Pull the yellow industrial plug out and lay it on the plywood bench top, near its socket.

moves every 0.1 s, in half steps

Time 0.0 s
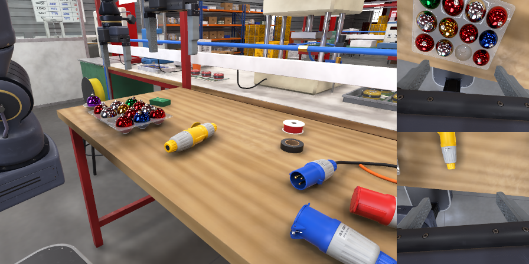C522 R483515398500600500579500438110e417450357 L428533474500600500579500438110e352457466

R498498498 L498498500
B501496495
B504485483
R500500498 L499500496 B508470467
B512457451
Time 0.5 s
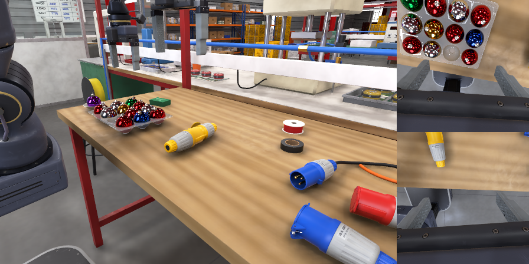C522 R491515386500600500574500433110e421450351 L441533465500600500574500433110e362457463

B513449442
B514443436
B513445438
B512451443
B510459453
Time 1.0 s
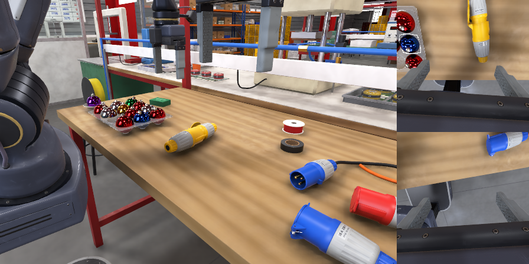C522 R511515341500600500558501418110e435450323 L480533429499600500558501418110e401457445

B508472468
B504486484
hold
B500500500
B501499498
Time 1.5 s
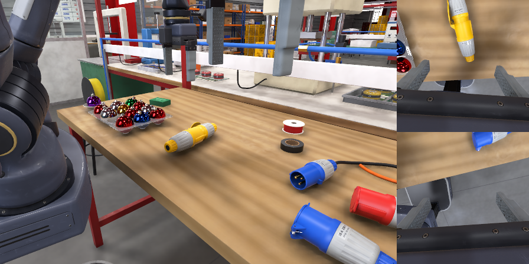C522 R513514333500600500554500416110e437450315 L485532422500600500554500416110e411457439

L503500495 B501497497
B501496496
B502495495
B502494493
B502494493
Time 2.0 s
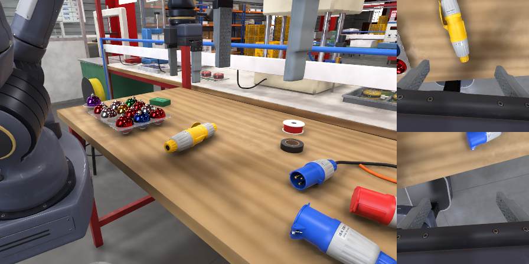C522 R515515328500600500553500415110e438450312 L489533418500600500552500415110e414457437

B502493492
B502492491
B502492491
B503492490
B503491489
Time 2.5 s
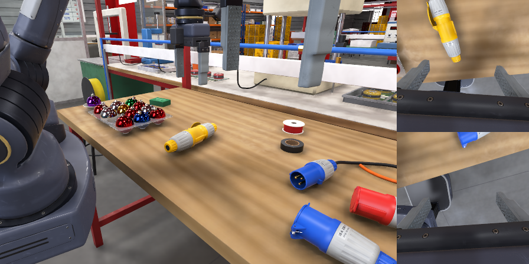C522 R516515321500600500550500413110e439450308 L494533411500600500549500413110e419457433

B503490488
B503490489
B503489489
B503489488
B503489487
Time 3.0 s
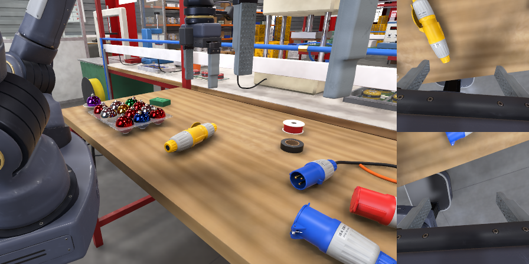C522 R518515311500600500546500411110e441450302 L500533403500600500546500411110e426457428

B503490487
B503490488
B503490488
B503489488
B503490489
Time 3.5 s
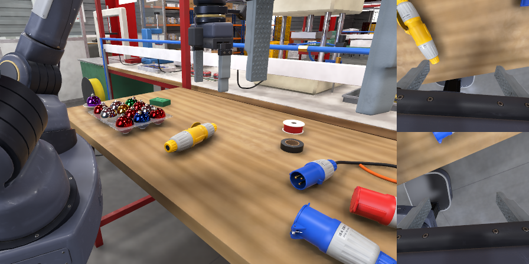C522 R520515301500600500542500409110e442450295 L505533394500600500542500409110e433457422

B503491490
B503491490
B502491490
B502492491
B502493492
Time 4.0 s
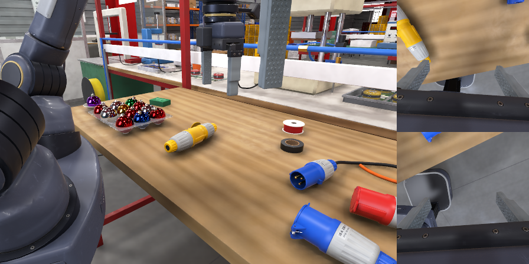C522 R520515294500600500539500408110e442450290 L509533386500600500538500408110e438457417

B502494493
B502495493
B502495494
B501496496
B501497497
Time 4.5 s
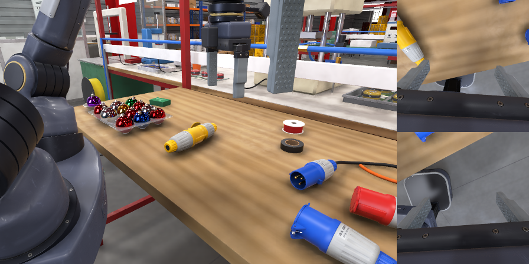C522 R521515289500600500537500407110e443450287 L511533382500600500536500407110e441457414

B501498497
hold
hold
hold
hold
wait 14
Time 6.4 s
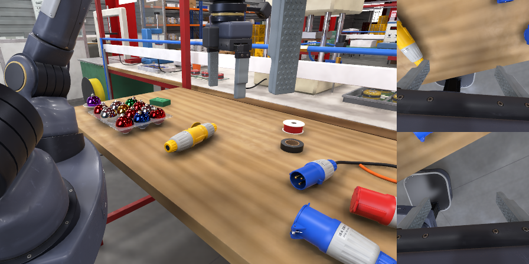C522 R521515288500600500536500407110e443450286 L512533381500600500536500407110e442457413

R493502522502498498495 L496500509498498502495
R489506541503496495490 L496502517497496503490
R486508556503494495500 L493502524495494505500
R485508561503494495486 L493502524495494505491
R484508569505492495500 L494502528495492505500
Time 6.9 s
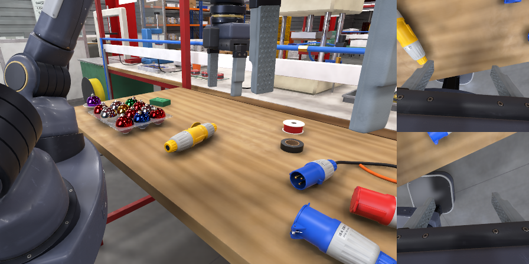C522 R518517301503600503540501408095e440450286 L511533386496600497540499408095e442457416

R483510571505492493500 L492504528493492508495
R482512578507492492500 L493506532493492508500
R481514582507492492495 L493506532493492508495
R480516586507490492500 L491506535492492508500
R479518593507490492495 L492508537492490508495
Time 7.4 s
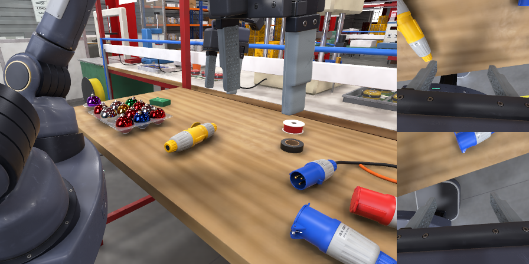C522 R514521322510599508548503412085e438450285 L510535395489599489547496412080e442458421

R480520594507490492500 L492508537492490508500
R480522594506490490500 L492510537492490510495
R477526599508488490500 L492512539492490510500
R477528601508488492495 L492514541492490510495
R477528599507490492500 L492516539492490510500
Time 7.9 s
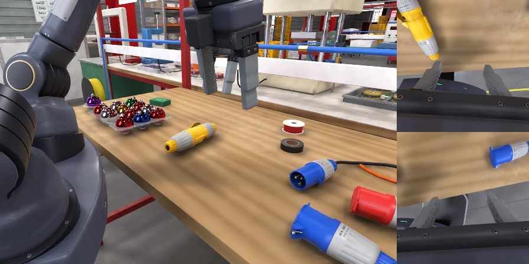C522 R509528348516598515556503417080e444450286 L508539405482596481556494417070e444460427

R477532601508490490495 L492518541492488510495
R477534601508488490500 L492520539492488508500
R477536601508488490495 L492520539492490508495
R477540601508490490500 L492524539492490510500
R477542599507490492500 L492524539492490510495
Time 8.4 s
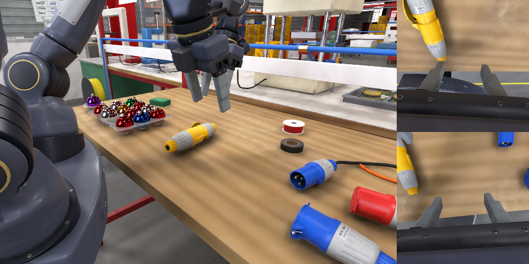C522 R504537372522595522564503423070e459451294 L507544414477593472564493423060e446464433

R477542599507488492500 L492526539492490510500
R480542594508490490500 L492526537492490508500
R480544594508490490500 L492528537492490508500
R481544590506490490500 L493528534493490508500
R482544588507490492500 L495528534493490508500
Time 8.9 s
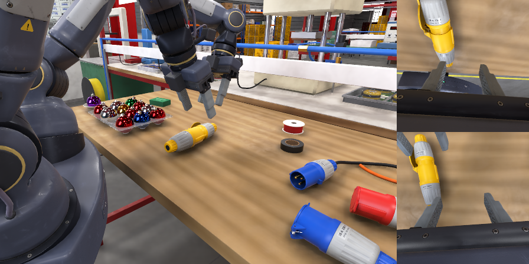C522 R498550400527592530572502430070e473454314 L505552425472588462572493431055e449469439

R483542581507490492500 L495526532493492508500
R482540578507492492500 L494526530493492508500
R485538573507492492500e512522575 L494524528493492508500
R486536568505492493500e509524572 L493524526493494508500
R486532560505494493500e502522565 L495520524495494505500
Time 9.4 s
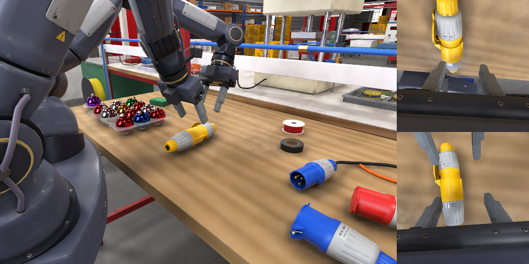C522 R494560418529589536577501436070e477460335 L504558432469584455576494436055e453475444

R488528556505494493500e497520560 L496518521497494505500
R490524547505494495500e494518548 L496516519497494505500
R495514526
hold
L500498498
R500498498
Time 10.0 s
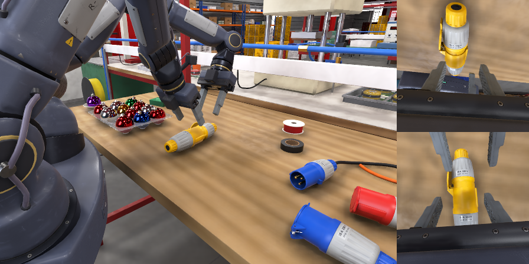C522 R492565428531587540579500439070e476463346 L504562436468582452579495439055e454479447

R500502498500500500492 L500500498
R499516496 L499502496
R501532494500502500486 L499506494
R499540494 L499512494
R499534496 L499518496
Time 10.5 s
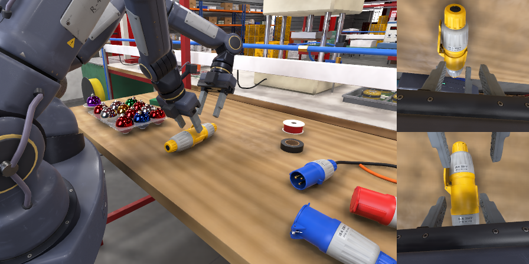C522 R492572428531587539578500438056e475465349 L504564435468582452579495439055e455479447

R500524498 L498520498
R502512498500500500483 L498518498
L500516498
L500514498
L500512498
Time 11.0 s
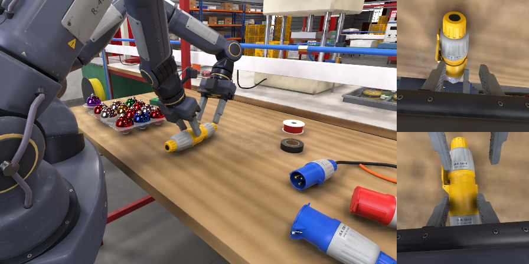C522 R492574428531587540579501438045e475466352 L503569435468582452579495439055e456481447

L499510496
R500502498500500498490 L498508498
L498506498
R502508498 L495506503
R501514496 L491508506
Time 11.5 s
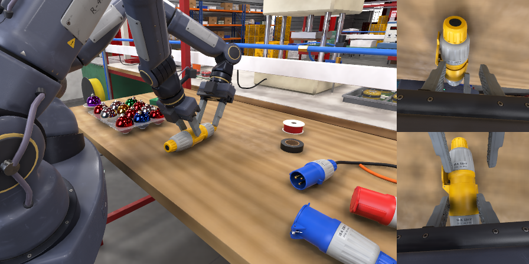C522 R492574428531586540579500438045e475465352 L503571436468582452579495439055e456482448

R501518496 L488512509
R501522496498500500500 L488514509
L488522511500504500500
L488528509498510498500
L491520504495520495500
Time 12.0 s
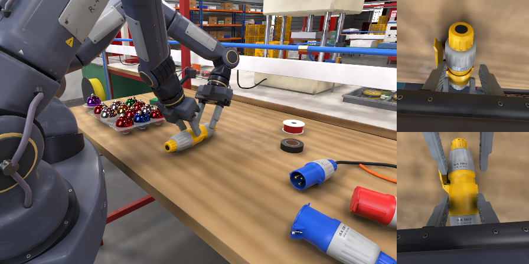C522 R492574428532586541579500439045e474465352 L501574437466581452576493435054e457484449

L488516503494528491500
L488514503491534488500
L486512503489538488500
L486510503489538488500
L487508505490534490500
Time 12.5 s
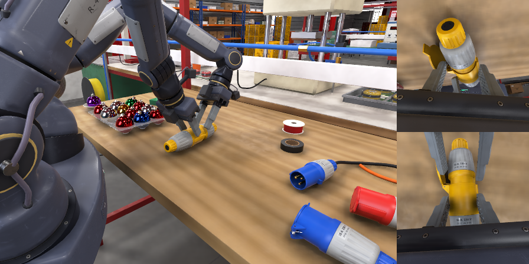C522 R492574428532586541579500438045e474465353 L499573436459580456553482417054e458485449

L487508507492530492500
L490508508494522493482
L492508510497514497500
hold
hold
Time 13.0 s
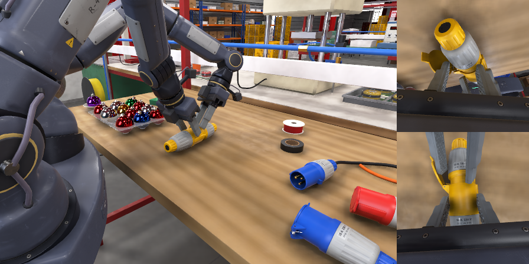C522 R492574428532586541579500438045e474465352 L497574438455579459542478412042e458486450

L500502498
hold
L502506500
L502514500500498498496
L502520498
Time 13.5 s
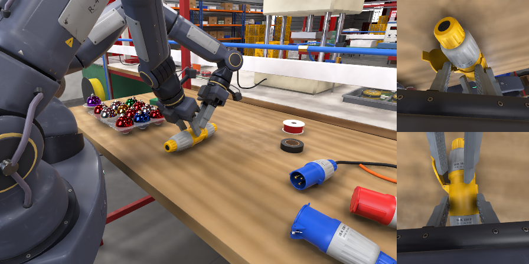C522 R492574428532586541579500438045e474465352 L497574438455579458542477412039e458486450

L502520498502498498500
hold
L502522498
hold
L502520500
R498520492 L505518503
R498520490 L510516508
R495518487 L516516515
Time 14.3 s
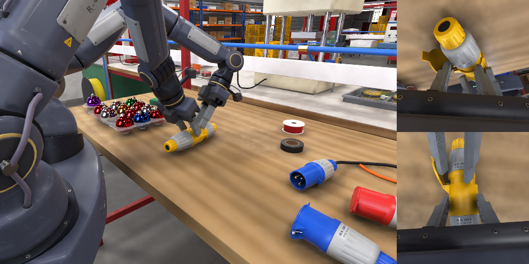C522 R492574428532585542579501438045e474465352 L497574438454578458542477412039e458487450

R493518485 L521516522
R490520482 L524514527
R486522481 L523514530
R483524477491504506500 L521514532510490492500
R480524476491508506500 L522514534510484490500
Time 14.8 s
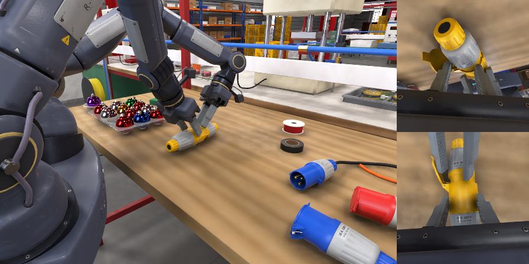C522 R493574428535584542578500437045e472465353 L498573439453576455543475413039e460490451

R480526476492498508500 L526514535510498490500
R480528474490488508500 L530512532512512489500
R480528472490498508500 L526512533512498491500
R478530472490508508500 L521512532512478489504
R476530473490502508500 L524512534512488489500
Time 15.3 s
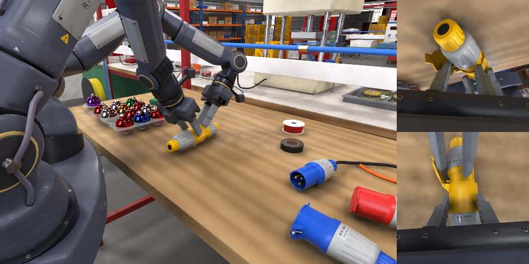C522 R493574428535583543578500437044e471464354 L499574440453575454542474413040e461492451

R476530473490490510500 L528512533514506489500
R475530471488498511500 L526512533514496491500
R475530471488510509500 L522512534514478489500
R473530471488506509500 L522512536512480489500
R473530471488498511500 L524512534512494491500
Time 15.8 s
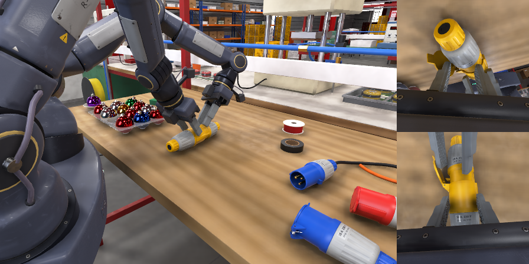C522 R493574428536583543578499437044e470464354 L500573441453575454542474413040e461492452

L526512533514498491500
R475532471
hold
hold
R475530471488496509500 L523512530514498489500
R475530469488490509500 L525512529514506489500
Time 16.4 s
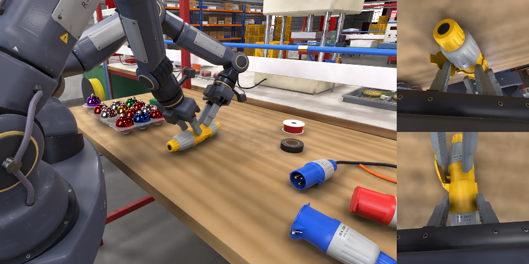C522 R493574428535583544578500438044e471464353 L500573441451575456540474412039e462493451

R475530469488494511500 L525512531514500489500
R473532469488506511500 L519510533512480489500
L520510535
R473532471488492511500 L523512530512500489500
R489530478492492508500 L513512512507510496508
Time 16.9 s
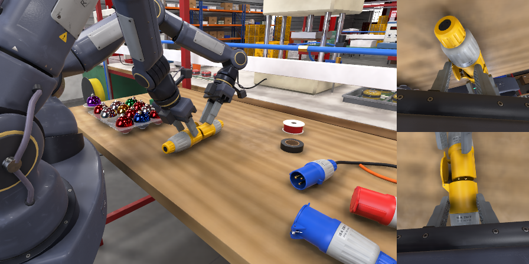C522 R490574426534584542578500438044e471463352 L503573445457579456544475413037e461493452

R497526484493508506504 L501512504506492499490
R495524485493514504500 L495514505504484499490
R495522487495504503500 L497514507504496499500
R497522488495496503500 L501514504504508501509
R499522488 L502516502
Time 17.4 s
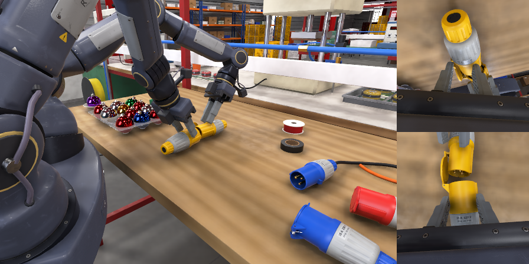C522 R489574425532585542579501438044e471463351 L503573446456579457543476413030e461493452

R500500500500500500500 L500500500500500500500
hold
R500502498500502500504
R501506494498502500508
hold
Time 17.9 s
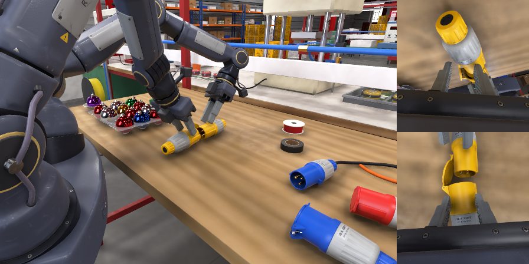C522 R489573426532585542579501439040e471463351 L504573446457579457543476413036e461493452

hold
hold
hold
L500500498500500500530
hold
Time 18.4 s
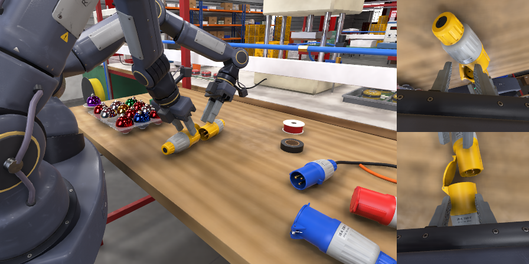C522 R489573426532585542579501439040e471463351 L504573446457579457543476413036e461493452

hold
hold
hold
hold
L500502498504498499500
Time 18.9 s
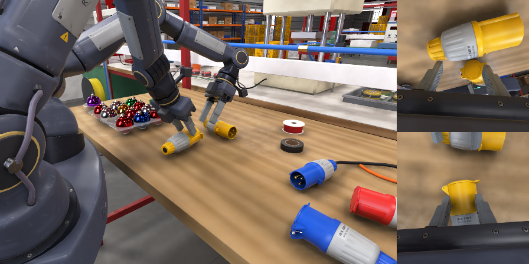C522 R489573426532585542579501438040e471463351 L504573446457579457543476413066e461493452

L504506499508490500500
L508508498514482499500
L510510500518476498500
L512512499520474498500
L513516501522472497500
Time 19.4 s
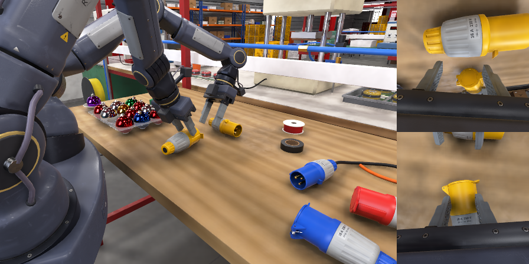C522 R489573426532585542579501438040e471463351 L505575446463584460554485417066e460490450

L512518499524470497500
L513518501522470497500
L513516501520472498500
L510516500518476496500
L506512499514484497500
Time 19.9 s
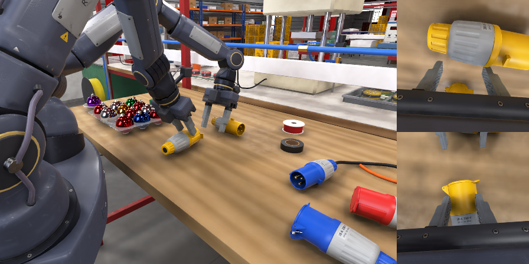C522 R489573426532585542579501438040e471463351 L509580447474592469575499433066e460486447

L502506500508492498500
L502500500
hold
L500498498500500500479
L500498498
hold
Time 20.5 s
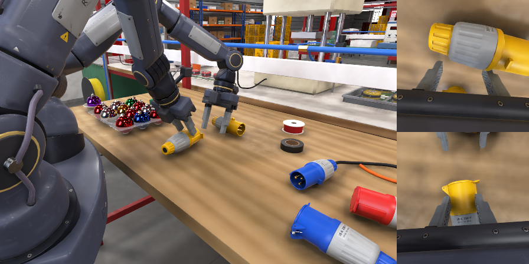C522 R489573426532585542579501438040e471463351 L509581447476593472577501436066e460485446

hold
hold
hold
hold
hold
L502478498504484499500
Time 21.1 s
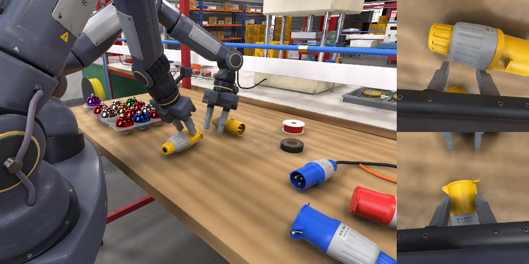C522 R489573426532585542579501438040e471463351 L509581447476593472577501436045e460485446

L502456500510468500500
L504446499512462499500
L504452499510462500515
L504462501510462500500
L507470505513462501500
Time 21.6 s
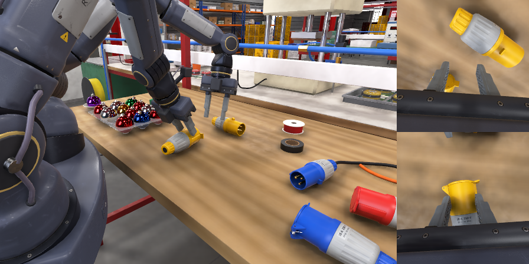C522 R489573426532585542579501438040e471463351 L510570448485596475594506467045e454476442

L511480504513460501500
L513486505512460499529
L514492507512462499500
L516496507510464500500
L518498508510462500500
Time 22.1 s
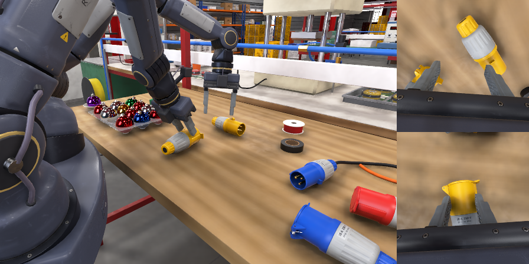C522 R489573426532585542579501438040e471463351 L514568450493598481600508502074e453473438

L518498508512462499500
L518500508512462499500
L517502511512462499500
L517502511512462499500
L516500509512462499500
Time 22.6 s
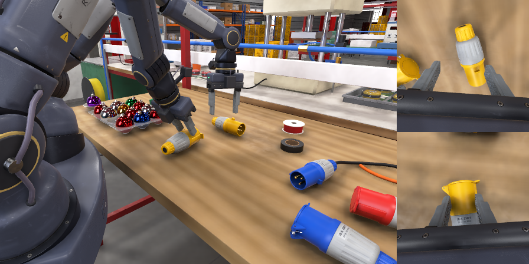C522 R489573426532585542579501438040e471463351 L519568453498599490593506538074e456472433

L514502507512462499500
L510506506511462502500
L505508505511462502500
L505506503512464499500
L502502500508478498500
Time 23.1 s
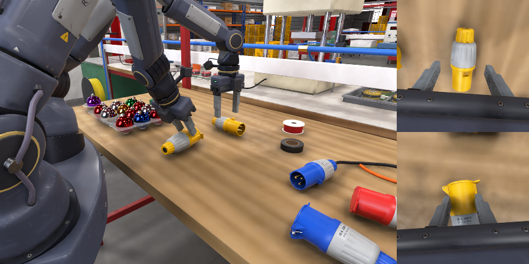C522 R489573426532585542579501438040e471463351 L521570454500600499575501566074e459473427

L500500498
hold
hold
L500518500
L500538500500502500492
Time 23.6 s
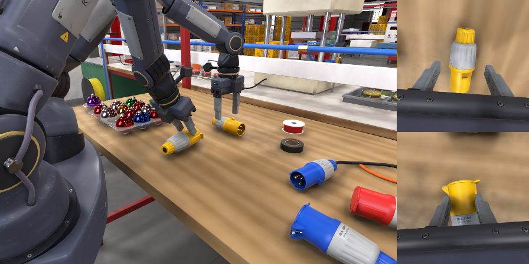C522 R489573426532585542579501438040e471463351 L521572455500600500574500567074e459473427

L500548500
L500544498500502500500
L500534498
L498522498
hold
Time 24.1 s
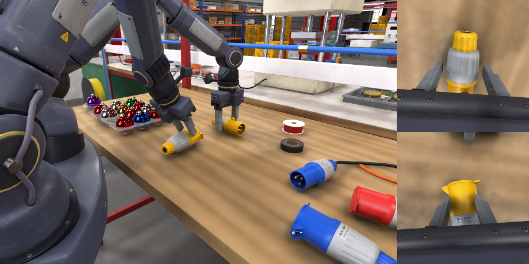C522 R489573426532585542579501438040e471463351 L521582454500600500575500566066e463478428

hold
hold
L500498500500500500479
hold
hold
hold
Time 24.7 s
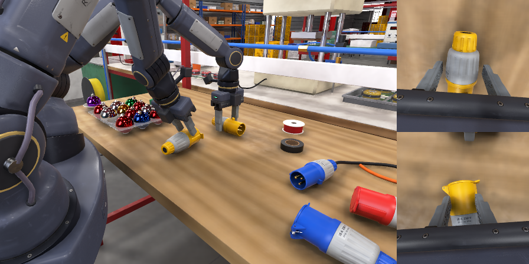C522 R489573426532585542579501438040e471463351 L522582455500600500575500566062e463478428

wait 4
L498498498500500500493
L498498498500500500504
hold
L500498498
hold
hold
hold
L497484497
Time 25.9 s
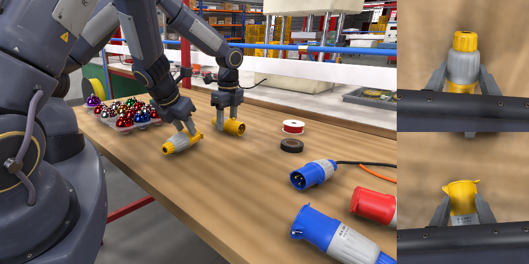C522 R489573426532585542579501438040e471463351 L521582454500600500575501566050e463478428

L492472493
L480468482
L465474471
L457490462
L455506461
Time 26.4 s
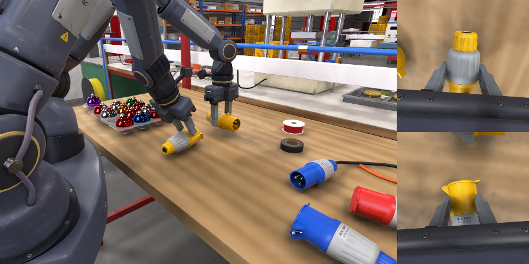C522 R489573426532585542579501438040e471463351 L516576450500600500575500566050e457471425

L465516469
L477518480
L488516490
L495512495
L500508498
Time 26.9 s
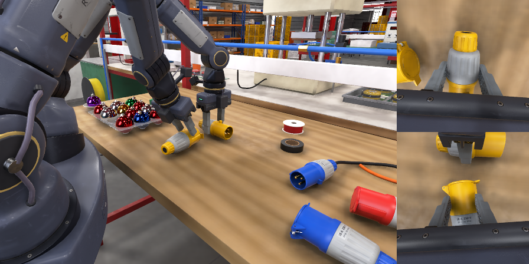C522 R489573426532585542579501438040e471463351 L510581445500600500575501566050e456469423

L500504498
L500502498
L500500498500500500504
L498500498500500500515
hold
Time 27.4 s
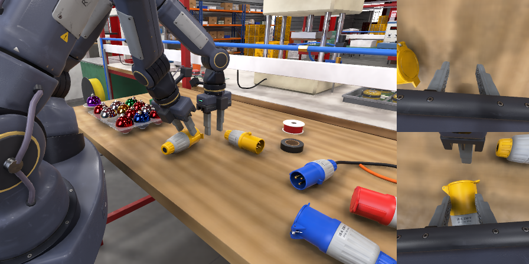C522 R489573426532585542579501438040e471463351 L510582445499600500575501566044e457470423

hold
hold
L500498500500500500487
hold
L500500498
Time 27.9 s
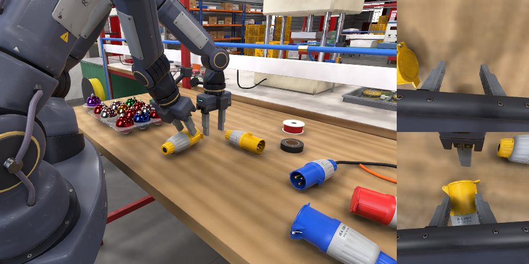C522 R489573425532585542579501438040e471463351 L510582445499600500575501566050e457470423

R500498498500500500500 L500498498
hold
R498500498500500500490
R500502498500500500514
hold
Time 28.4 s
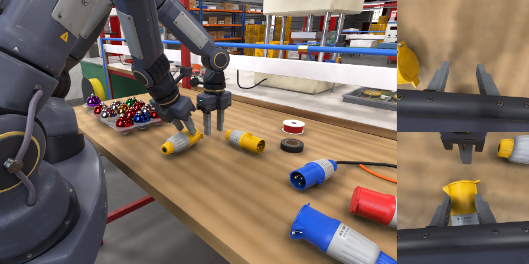C522 R489573426532585542579501438039e471463351 L510582445499600500575501566045e457470423

hold
L500498498500500500529
L505496493500498500500
R500498498500500500490 L515492483502496498500
L531486465
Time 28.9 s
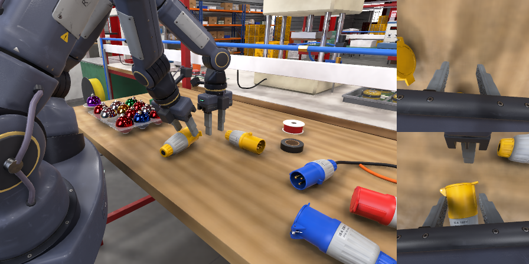C522 R489573425532585542579501438053e471463351 L511581443500600500574500567049e457470422

L548484447
L559490432
L563498425
L564504427
L555510435
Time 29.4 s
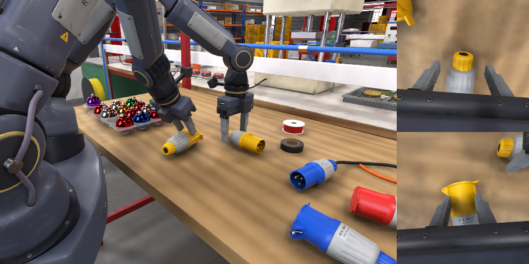C522 R489573425532585542579501438039e471463351 L526579427500600500574500567074e464476412

L537510455
L523508473
R498500500 L510504490
hold
hold
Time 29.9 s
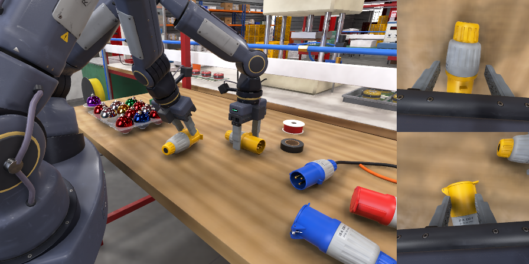C522 R489573425532585542579501438039e471463351 L532582420500600500574500567074e467480408

hold
L500498500500500500470
hold
hold
hold
hold
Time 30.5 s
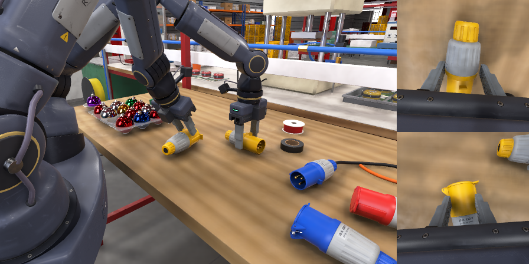C522 R489573425532585542579501438039e471463351 L532582420500600500574500568050e468480408

hold
hold
L498498498500500500492
hold
hold
L498498500
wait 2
L495486505
L488476513
L471470529
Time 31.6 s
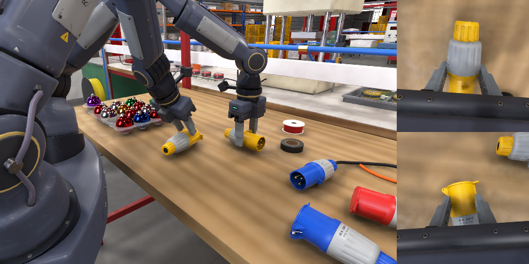C522 R489573425532585542579501438039e471463351 L532579421500600500574500568050e466479409

L455476547
L442486564
L437498569
L443508559
L454516545
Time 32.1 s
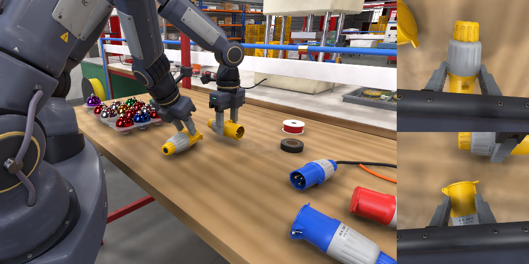C522 R489573425532585542579501438039e471463351 L518577436500600500574500567050e459471417

L471518529
L483514516
L493510506
L497508503
hold
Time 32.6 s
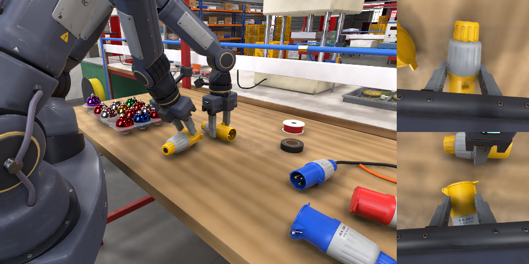C522 R489573425532585542579501438039e471463351 L514581440500600500574500568050e459471419

hold
hold
R500500498500500500523 L500500498500500500518
hold
hold
hold
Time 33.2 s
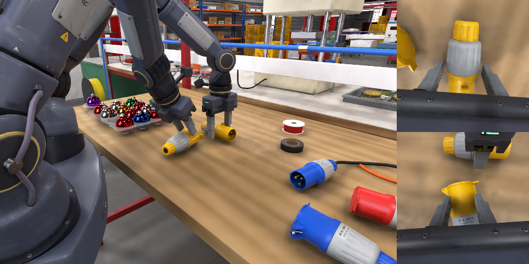C522 R489573425532585542579501438046e471463351 L514582440500600500574500568067e459471419

hold
hold
hold
hold
R498488500 L498486500
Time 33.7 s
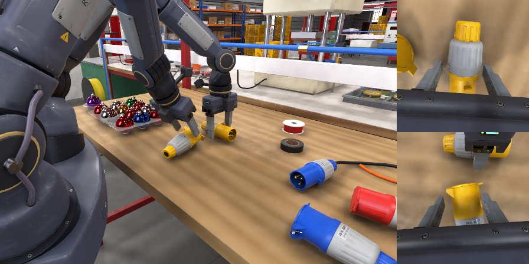C522 R489573425532585542579501438062e471463351 L514582440500600500574500568068e459471419

R498470500 L498466500
R495448497 L500442498
R488428490 L497422497
R478420482 L488412490
R468424476 L475414479
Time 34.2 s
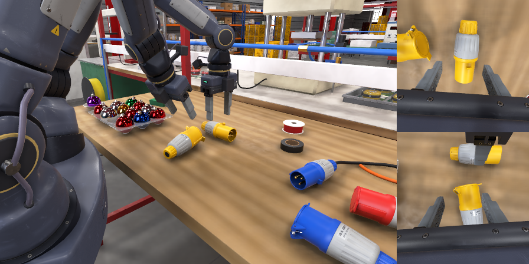C522 R486557423532585542579501438062e470458340 L513564439500600500574500568068e451464418

R471444478 L473434479
R485472487 L483466487
R495494497
hold
hold
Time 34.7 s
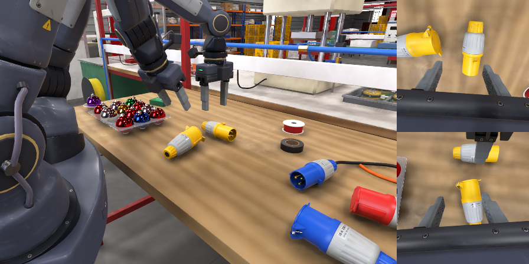C522 R483552421532585542579501438062e468455334 L510558437500600500574500568068e445460417

hold
hold
hold
hold
hold
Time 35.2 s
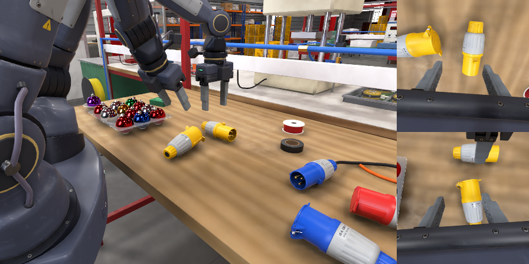C522 R483552421532585542579501438062e468455334 L510558437500600500574500568068e445460417

done
